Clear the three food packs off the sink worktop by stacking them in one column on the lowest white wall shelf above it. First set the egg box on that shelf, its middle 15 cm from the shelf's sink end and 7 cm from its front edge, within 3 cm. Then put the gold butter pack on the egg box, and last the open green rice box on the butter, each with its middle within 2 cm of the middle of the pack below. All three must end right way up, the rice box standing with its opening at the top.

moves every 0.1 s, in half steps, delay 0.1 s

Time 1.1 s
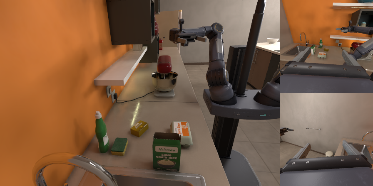C525 R576529464529507405405497470110e633525542 L685535423400507505506504600110e764520494

hold
R496512491502502501500
R489532479508502502500
R483556463514504504500
R477576450518508504500
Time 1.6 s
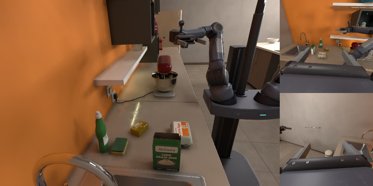C525 R574533461528511405404497471110e632524542 L685535423400507505506504600110e765520494

R474588447521510504500
R471594444523510505500
R469598443523510505500
R470598446525510506500
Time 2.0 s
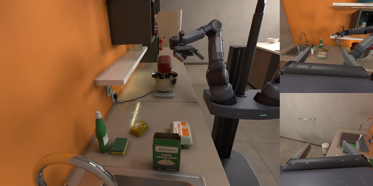C525 R568553449521526406403498477110e627520535 L685535423400507505506504600110e765520494

R468602450527510505500
R468604452528512503500
R469604455528514503500
R469602460528514503500
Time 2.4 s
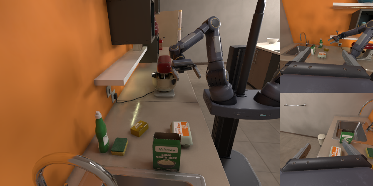C525 R562572440515542411401499483110e617515524 L685535423400507505506504600110e765520494

R470604461527516502500
R474604458527518502500
R477604458526520500500
R481604455524522499500
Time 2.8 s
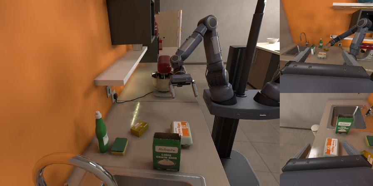C525 R555597429503562421400499496110e606512511 L685535423400507505506504600110e765520494

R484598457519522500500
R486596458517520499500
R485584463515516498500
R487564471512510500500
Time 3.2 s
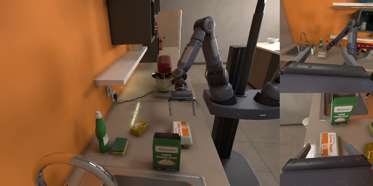C525 R552619420493573432401501511110e595513492 L685535423400507505505504600110e765520494

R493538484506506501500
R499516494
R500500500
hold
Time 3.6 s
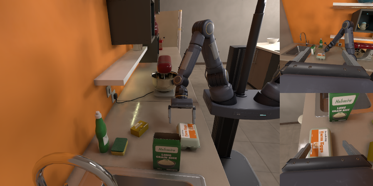C525 R550626417490575435401500515110e589516482 L685535422400507505506504600110e765520494

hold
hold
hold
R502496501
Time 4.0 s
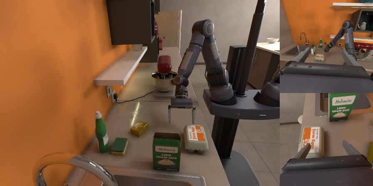C525 R550626417490575435401500515110e589516482 L685535422400507505506504600110e765520494

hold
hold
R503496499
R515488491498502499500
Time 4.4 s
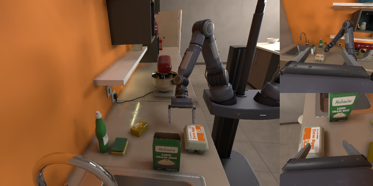C525 R550626417490575435401500515110e589516483 L685535422400507505506504600110e765520494

R532482482496502500500
R552490473
R560500467500502500500
R555508468503506499500
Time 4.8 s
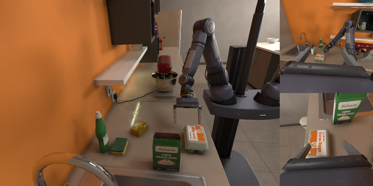C525 R558623412490574434401500516110e591515485 L685535423400507505506504600110e765520494

R541512471504506498500
R522508483503504499500
hold
hold
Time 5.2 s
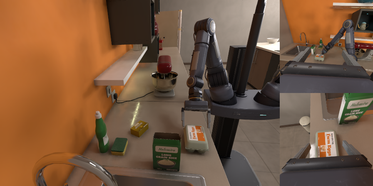C525 R565625407488576436402500519110e592515483 L685535422400507505506504600110e765520494

R501500503
hold
hold
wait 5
R501520498
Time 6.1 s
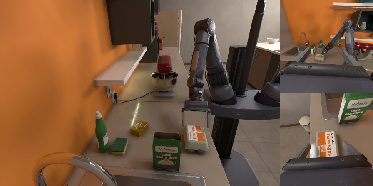C525 R565625407488576436402500519110e592515483 L685535422400507505506504600110e765520494

R500542493
R499552490
R498554492500500500500
R499548494
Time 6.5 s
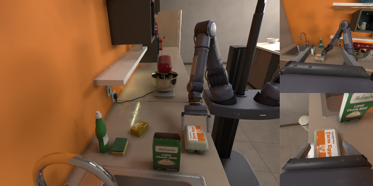C525 R565633406488576436402500519110e589518473 L685535422400507505506504600110e765520494

R499540494
R499522497
hold
R501498503
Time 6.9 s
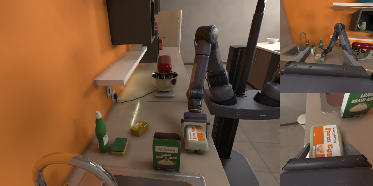C525 R565641404488576436402501519110e587523462 L685535422400507505506504600110e765520494

R501498503500500500497
hold
hold
hold
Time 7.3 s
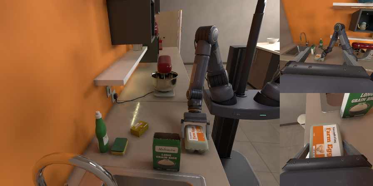C525 R565641404488576436402500519108e587523462 L685535422400507505506504600110e765520494

R502498501500500500497
hold
R502498501500500500497
hold
R502498501500500500497
hold
R502498501500500500497
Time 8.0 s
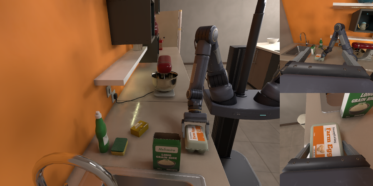C525 R565641404488576436402500519104e587523462 L685535422400507505506504600110e765520494

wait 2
R499472502500504500500
R497444501500510500500
R495424504497516501500
R495424509497516501500
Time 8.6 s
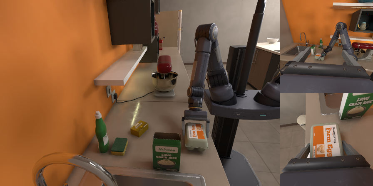C525 R565636404486576437403500523104e589519468 L685535422400507505506504600110e765520494

R496450507500510500500
R498482503
hold
R500498500500500500497
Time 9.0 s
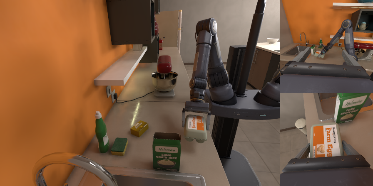C525 R564626405481576438405500530104e593515479 L685535423400507505506504600110e765520494

hold
hold
R498474508497506501500
R491446515497514501500
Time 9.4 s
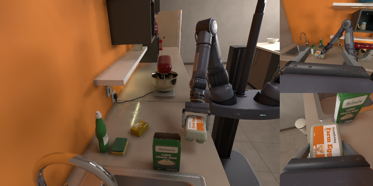C525 R563626405481576438405500530103e593515479 L685535422400507505506504600110e765520494

R484422526499520502500
R477408537500526500500
R470406549498530499500e512506622
R460404562497534501500e508518625
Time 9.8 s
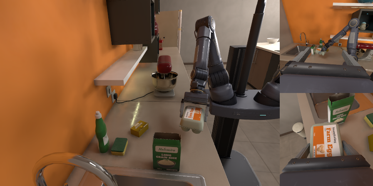C525 R560612410472576441410500543103e597513497 L685535422400507505506504600110e765520494

R456412572499536502500e510526614
R452420578500536500500
R448428581500534500500
R445432581500530500500
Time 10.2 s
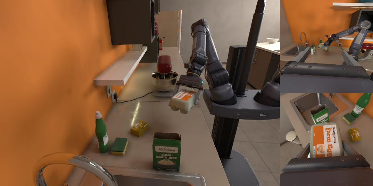C525 R551594424458576450424501565103e599517521 L685535423400507505506504600110e764520494

R442436582499528502500
R440438583499528502500
R436440585500526500500
R434444584500522500500
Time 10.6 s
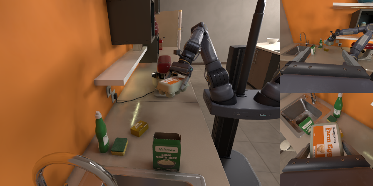C525 R539580442448576460440501580103e604522534 L685535423400507505506504600110e764520494

R431448585499520502500
R431452585501520503500
R430454584502518501500
R429456581500516500500
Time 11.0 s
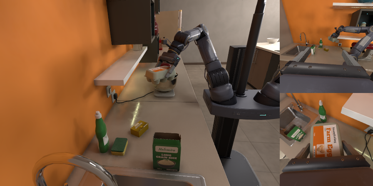C525 R524570460443576468453501588103e607525540 L685535423400507505506504600110e764520494

R427458580499516502500
R426460582499516502500
R422462577502516501500
R417464574502516501500
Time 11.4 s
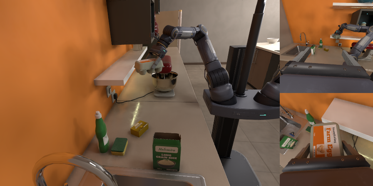C525 R511563475440576474462502593103e605526540 L685535423400507505506504600110e765520494

R414470564502516501500e454502479
R408476558499518502500
R399490541499518502500
R396500523501518503500
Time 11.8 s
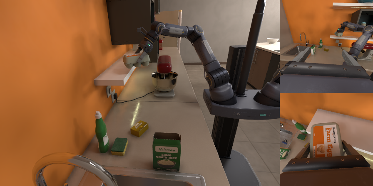C525 R490556492438576483475501597103e595526535 L685535423400507505506504600110e765520494

R399512504501518503500
R408522493501518503500
R434532490501512503500
R461536490501508503500
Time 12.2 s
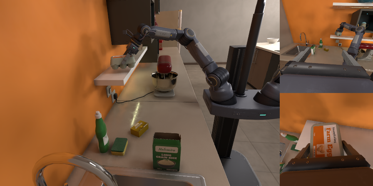C525 R468559495436576491488501599103e578531526 L684535423400507505506504600110e765520494

R486530496
R499522497
R503510499500500500500
hold
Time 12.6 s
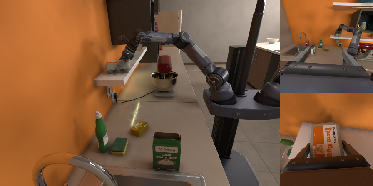C525 R462566494435575494492501600103e573534525 L685535423400507505506504600110e765520494

hold
R503510499499500497507
hold
hold
R501510498
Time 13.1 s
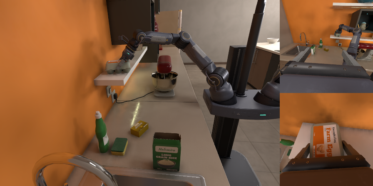C525 R463566494435575494492501600103e573535525 L685535423400507505506504600110e764520494

hold
hold
R506496499
R516480501
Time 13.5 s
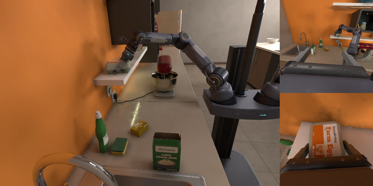C525 R462567494436576494492501600110e573535525 L684535423400507505506504600110e764520494

R529462502
R552442504e549460497
R569434507
R584444505500496500500e572464521
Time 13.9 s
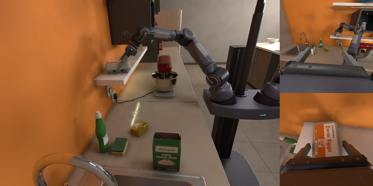C525 R470558495435576494492501600110e578530525 L684535423400507505506504600110e765520494

R592464503500490500500e573480542
R588480502500488500500
R577488501500490500500
R552492499500492500500
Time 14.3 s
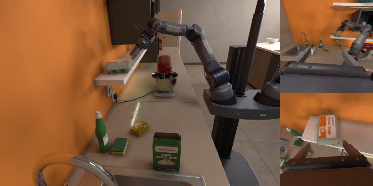C525 R488551495435576490485501599110e594524532 L685535423400507505506504600110e764520494

R526496500
hold
R500500500
R500498500498500499467
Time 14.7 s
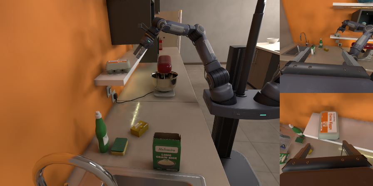C525 R493551495436576488483501598110e599525536 L685535423400507505506504600110e764520494

R502510492500498500500
R505530480500492500500
R509550466499484502500
R512566453499480502500
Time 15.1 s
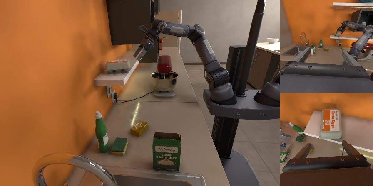C525 R493554493436576487480501598108e599526536 L685535423400507505506504600110e764520494

R514578443499476502500
R513584437499474502500
R509584433500472500500
R504582432501472498500
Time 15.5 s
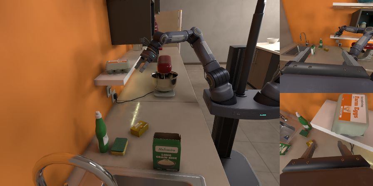C525 R496570482438575475464501593077e596530540 L685535423400507505506504600110e765520494

R502580431502472497500
R500580432502472497500
R499580433502474497500
R500584434501474498500
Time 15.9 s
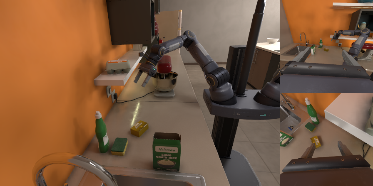C525 R496590465447577463443501582077e586535539 L685535423400507505506504600110e765520494

R501582437500476500500
R503584438500478500500
R504586439500480500500
R504586444499482502500
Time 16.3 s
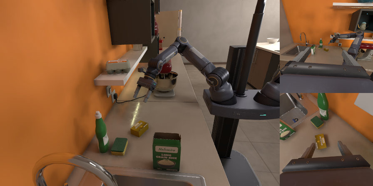C525 R496609451455577455430501571077e573543536 L685535423400507505506504600110e765520494

R505584449499482502500e451546477
R506584452500484500500e454546476
R505572461500486500500e460544480
R506556471500490500500
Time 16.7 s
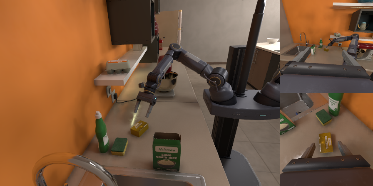C525 R496628440461577450421501562077e561553531 L685535423400507505506504600110e765520494

R505536484500494500500
hold
hold
hold
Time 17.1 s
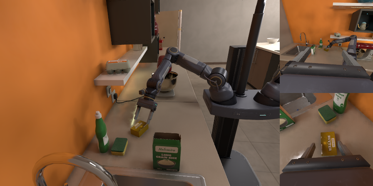C525 R497634437463577448419501558077e557559529 L684535423400507505506504600110e765520494

hold
R503498499
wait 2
R502500501500500500497
R493512500
R485528498
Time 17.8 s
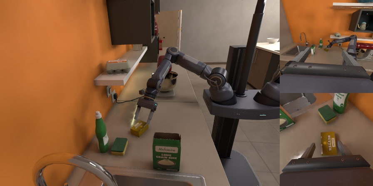C525 R497634437463577448419501559077e557559529 L685535423400507505506504600110e765520494

R484540492501500503497
R487542487
R492538486500500500497
R493530489
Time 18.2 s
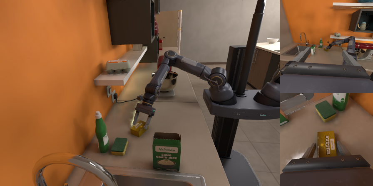C525 R493643435463577448419500559069e553564526 L684535423400507505506504600110e765520494

R497520493
hold
hold
R502496501500500500497
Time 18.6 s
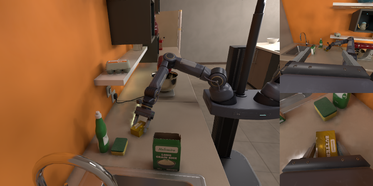C525 R492647434463577448419500559069e551568525 L684535423400507505506504600110e765520494

hold
R502498501499502502497
hold
R502498501500500500497
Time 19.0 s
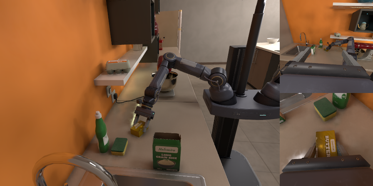C525 R492647434462577448419500559063e551567525 L684535423400507505506504600110e765520494

hold
R502498501500500500497
hold
hold
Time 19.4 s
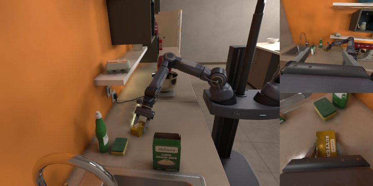C525 R492647434462577448419500559061e552567525 L684535423400507505506504600110e765520494

R504482500
R506466499500502500500
R507448497500504500500e514460497
R508438498500504500500
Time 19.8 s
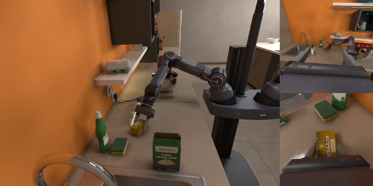C525 R493642434462577449420500560061e552565525 L684535423400507505506504600110e765520494

R509442501500504500500
R506450501500504500500
R504470500
R503486499499502502500
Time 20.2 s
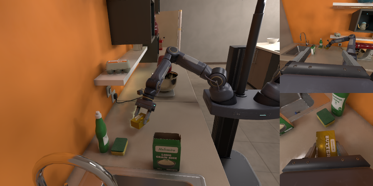C525 R494632434461577450422500562061e556557525 L684535423400507505506504600110e765520494

hold
hold
R503474502500502500500
R503448502500504500500
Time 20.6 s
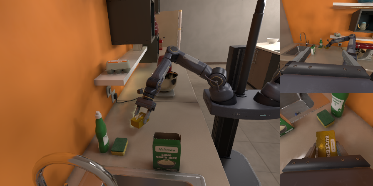C525 R494631434460577450422500563061e556556524 L684535423400507505506504600110e765520494

R504420505500508500500
R503402507500512500500e534444495
R501394510500514500500e536442494
R497390512500514500500e536448494
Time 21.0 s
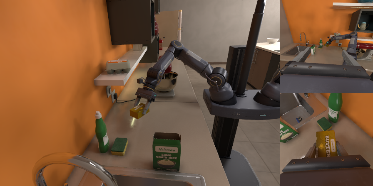C525 R494614435457577453427500568061e561548525 L684535423400507505506504600110e765520494

R490386517500516500500e536454494
R485388521500516500500e534458490
R482394526499518502500
R478394531499520502500
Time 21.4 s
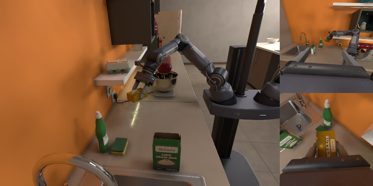C525 R491590439452577459435500576061e569538523 L684535423400507505506504600110e764520494

R476398539500522500500
R474402545500524500500
R473402556500526500500
R472410565500526500500
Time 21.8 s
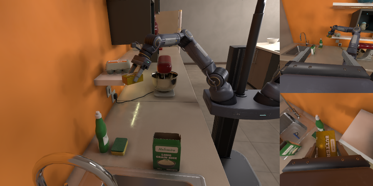C525 R486569448445577467449501586061e574531521 L684535423400507505506504600110e765520494

R468418574499528502500
R467426581501528503500e512484484
R462434589502530501500e503490483
R461444591500532500500e492500483
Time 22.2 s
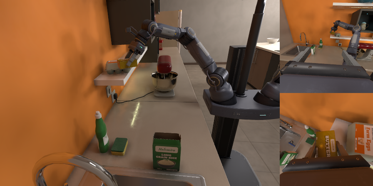C525 R479552464440577479468500595061e577528518 L684535423400507505506504600110e765520494

R454462594500534500500
R448476600502536501500
R447498590502532501500
R451514580499528502500
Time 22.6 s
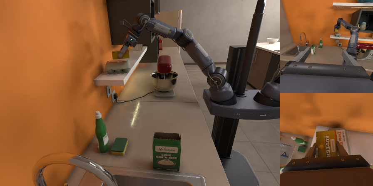C525 R468545484437577495492500600061e573530514 L684535423400507505506504600110e765520494

R465528556499522502500
R481532531502512501500
R495528511502506501500
R502520504
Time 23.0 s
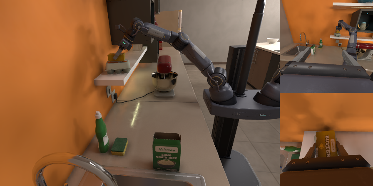C525 R461552495437577503505500600061e568535515 L684535423400507505506504600110e765520494

R504510500
hold
hold
R502504501500500500512
hold
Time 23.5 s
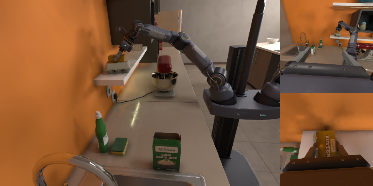C525 R461554495436577504506500600061e569534516 L685535423400507505506504600110e765520494

R500502500
hold
hold
hold
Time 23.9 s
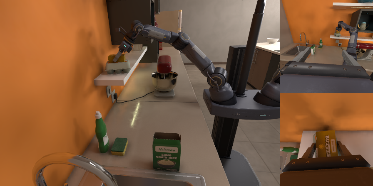C525 R461554495436577504506500600073e569535516 L684535423400507505506504600110e765520494

R506494499500498500515
R517478499e512484496
R533460499e525472494
R555440499e544460497
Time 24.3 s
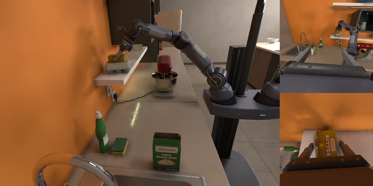C525 R463552495436577504506500600088e570533516 L684535423400507505506504600110e765520494

R572432497500498500500e559452499
R579444494500490500500e570452508
R574470491498484499500e567468525
R568482493499480497500e557482537
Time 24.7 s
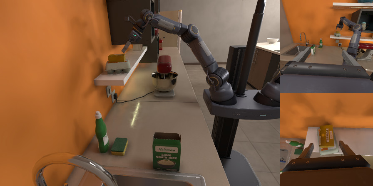C525 R477540494436577501501500600088e582524517 L685535423400507505506504600110e765520494

R565486493501478498500e550492545
R564490492500478500500e542502550
R545494495498482499500e528506538
R522496499e510504518
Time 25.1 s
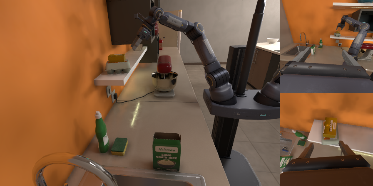C525 R491538492437577491486500599088e593522525 L685535423400507505506504600110e764520494

R503498499500498500500e500502504
hold
hold
R507508481500500500475
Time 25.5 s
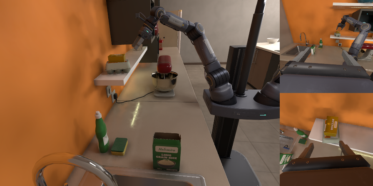C525 R491537491437577490484500599088e594522527 L685535423400507505506504600110e764520494

R512520458
R516530432500502500500
R521536417
R524540407500502500500
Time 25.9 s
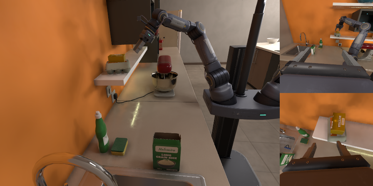C525 R494542481437577490484500599063e595521525 L685535423400507505506504600110e765520494

R527542406
R529544403500502500500
R532542407499504502500
R535544404499504502500
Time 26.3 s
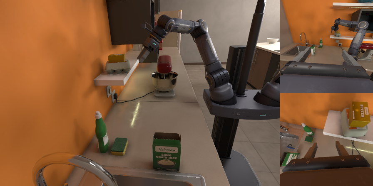C525 R499552461437577491486500599063e595517517 L685535423400507505506504600110e765520494

R537544410499504502500
R540544407499506502500
R541544410499506502500
R546544411500506504500
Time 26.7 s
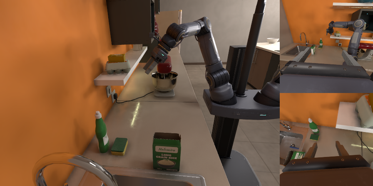C525 R507561441435576494491500600063e596514506 L685535423400507505506504600110e765520494

R548542414500508504500
R550542418500508504500
R552544419500508504500
R552546419499506506500
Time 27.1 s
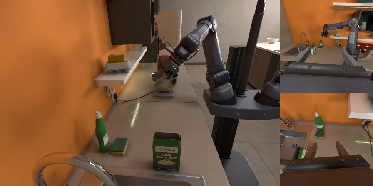C525 R517571422432574498496500600063e597512491 L685535422400507505506504600110e765520494

R551548421499506506500
R553550422499506506500
R554552423499506506500
R554552428500506507500
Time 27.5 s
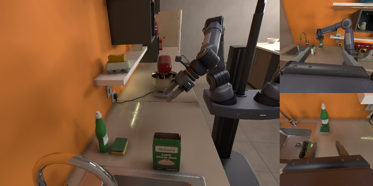C525 R529582404429570501501500600063e601513473 L685535422400507505505504600110e765520494

R556554429500506507500e539524409
R555556430499504509500
R554560432501504510500
R545564434501504510500
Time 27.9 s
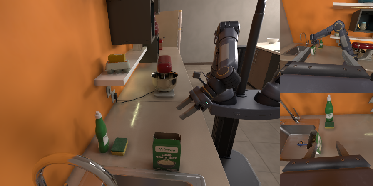C525 R540594389425566504505500600063e609518453 L685535422400507505505504600110e765520494

R536572433501506510500
R523576436500506512500
R511572444499504509500
R502564454500502507500
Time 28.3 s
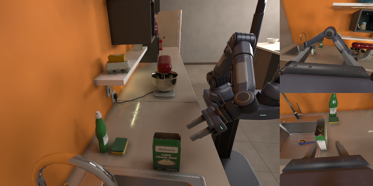C525 R547610375420559508510500600063e616531434 L685535422400507505505504600110e765520494

R497548470500502504500
R497526486
R498506496499500502500
hold
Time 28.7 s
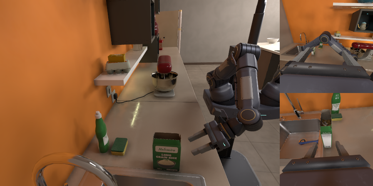C525 R547618369418557509511500599063e617541425 L685535422400507505506504600110e765520494

hold
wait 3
R498498503
hold
hold
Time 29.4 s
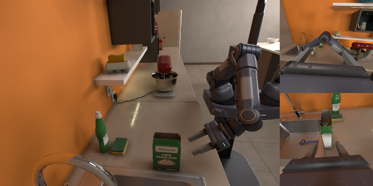C525 R546618368418557509511500599063e618541424 L685535422400507505506504600110e765520494

hold
R488504504500506500497
R473510509500512500500
R453520511500510500500
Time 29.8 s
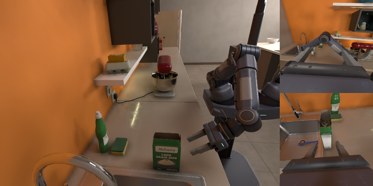C525 R545619369418557511514500599061e617542424 L685535422400507505506504600110e765520494

R442524511500504500497e475526487
R435522514
R436518512
R446510511
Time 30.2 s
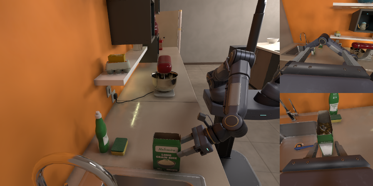C525 R532624371419557514517500599057e611547421 L685535422400507505506504600110e765520494

R463506507
R481502505
hold
R501498503
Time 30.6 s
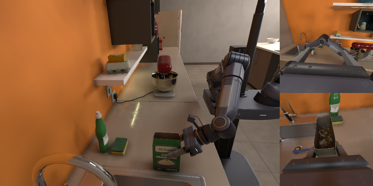C525 R525626372419557514517500599057e606550421 L685535422400507505506504600110e765520494

R501498503500500500497
hold
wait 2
R501498503500500500497
hold
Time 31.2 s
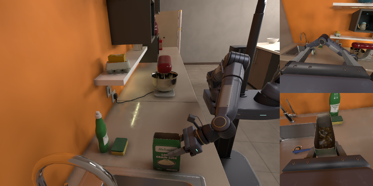C525 R525626372419557514517500599054e606550421 L685535422400507505506504600110e765520494

R501498503500500500497
hold
R501498503498500499497
hold
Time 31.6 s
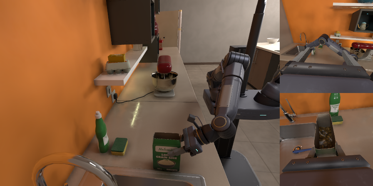C525 R525625372419557514517500599049e606550421 L685535422400507505506504600110e765520494

R501498503500500500497
hold
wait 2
R499482509
R499466516
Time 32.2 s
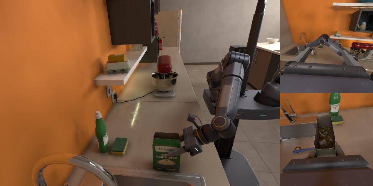C525 R525625372419557514517500599048e606549421 L685535422400507505506504600110e765520494

R498446522
R499436528
R499436528
R500448526
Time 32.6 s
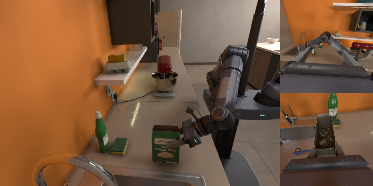C525 R525617376419557514517500599048e606542426 L685535422400507505506504600110e765520494

R499472516
hold
R501496503
R502496501501500503500
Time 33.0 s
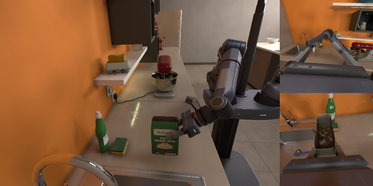C525 R525610380419558514517500599048e606537430 L685535422400507505506504600110e765520494

R502492504
R501474514
R499452528e509470527
R502430543
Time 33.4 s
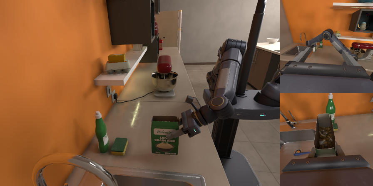C525 R525609381419557514517500599048e607536431 L685535422400507505506504600110e765520494

R501414555
R500406566
R499406570
R501410571501502503500
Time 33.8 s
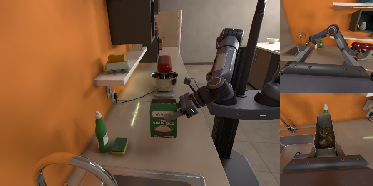C525 R524592391419557514517500599048e608524444 L685535422400507505506504600110e765520494

R500410573
R499410577
R498412579
R496416580
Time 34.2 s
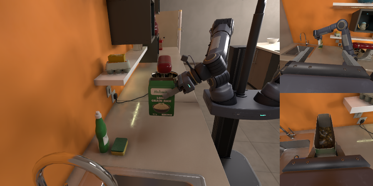C525 R524574407419556514517500599048e606515464 L685535422400507505506504600110e765520494

R494418578
R489416583
R486418583499500502500
R481420585
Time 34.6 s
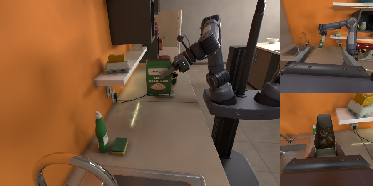C525 R523557424419557514517500598048e600512487 L685535422400507505506504600110e764520494

R476420584501498503500
R475424583
R472424584499498502500
R468430583499498502500e469532566
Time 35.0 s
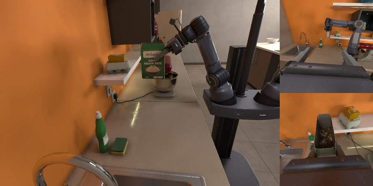C525 R518541442419557513516500599048e592516507 L685535422400507505506504600110e764520494

R462432585501498503500
R458436584501496503500
R453438584
R447442582499498502500
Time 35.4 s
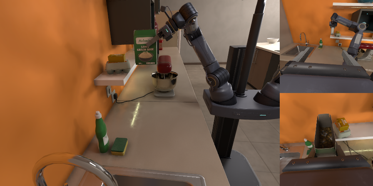C525 R509528460418557512514500599048e587522520 L684535423400507505506504600110e764520494

R439448580
R431458575
R425468569
R414478564e475506483
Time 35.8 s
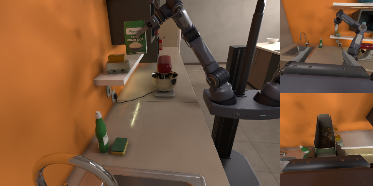C525 R496518477418557511513500599048e586524523 L685535423400507505506504600110e765520494

R410488555501502503500e463512472
R410498548
R417506540501502503500
R438516528
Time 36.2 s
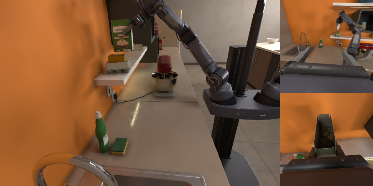C525 R476516490419557511514500599048e578527518 L684535423400507505506504600110e765520494

R466522514
R487522506
R500516500
R504508498
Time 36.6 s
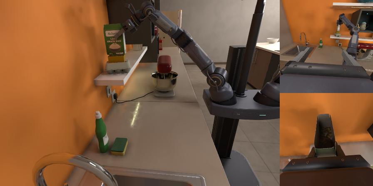C525 R466521495419557512515500599048e572531517 L684535423400507505506504600110e765520494

hold
hold
hold
R501502498498500499511
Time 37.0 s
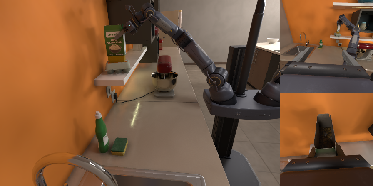C525 R466522495418556512515500599048e573531518 L685535423400507505506504600110e765520494

hold
hold
R502500501500500500500
hold
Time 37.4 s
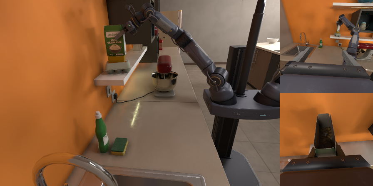C525 R466523495418556512515500599048e573532518 L685535423400507505506504600110e765520494

hold
R506498499500500500540
R521496496500500500540
R542494493500500500537
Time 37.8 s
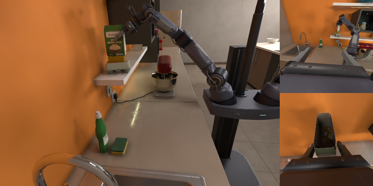C525 R467523494418556512515500599080e573532518 L684535423400507505506504600110e765520494

R566494491
R586492490
R597490487
R597488484
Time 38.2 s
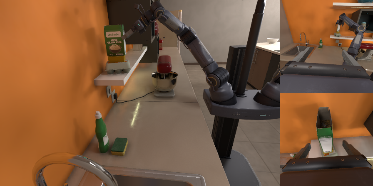C525 R482522492418556512515500599110e582528525 L684535423400507505506504600110e764520494

R578488487498502499500
R562488491
R534492495
hold
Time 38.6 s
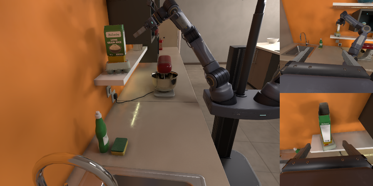C525 R497519490418556512515501599110e590527531 L685535423400507505506504600110e764520494

hold
hold
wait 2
R503500499
R504500498
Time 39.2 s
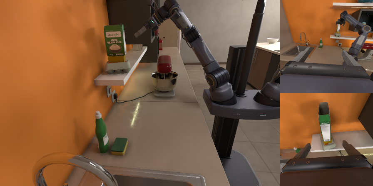C525 R497519490418556513516501599110e590527532 L685535423400507505506504600110e765520494

hold
hold
hold
hold
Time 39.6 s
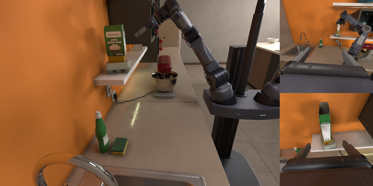C525 R497519489418556513516501599110e590527532 L685535423400507505506504600110e765520494

hold
hold
hold
hold
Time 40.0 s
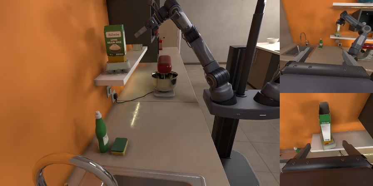C525 R497519489418556513516501599110e590527532 L685535423400507505506504600110e765520494

hold
hold
hold
hold
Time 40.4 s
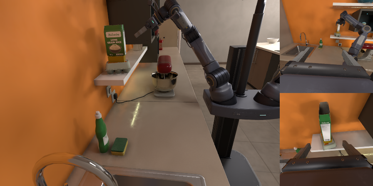C525 R497519489418556513516501599110e590527532 L685535423400507505506504600110e765520494

done
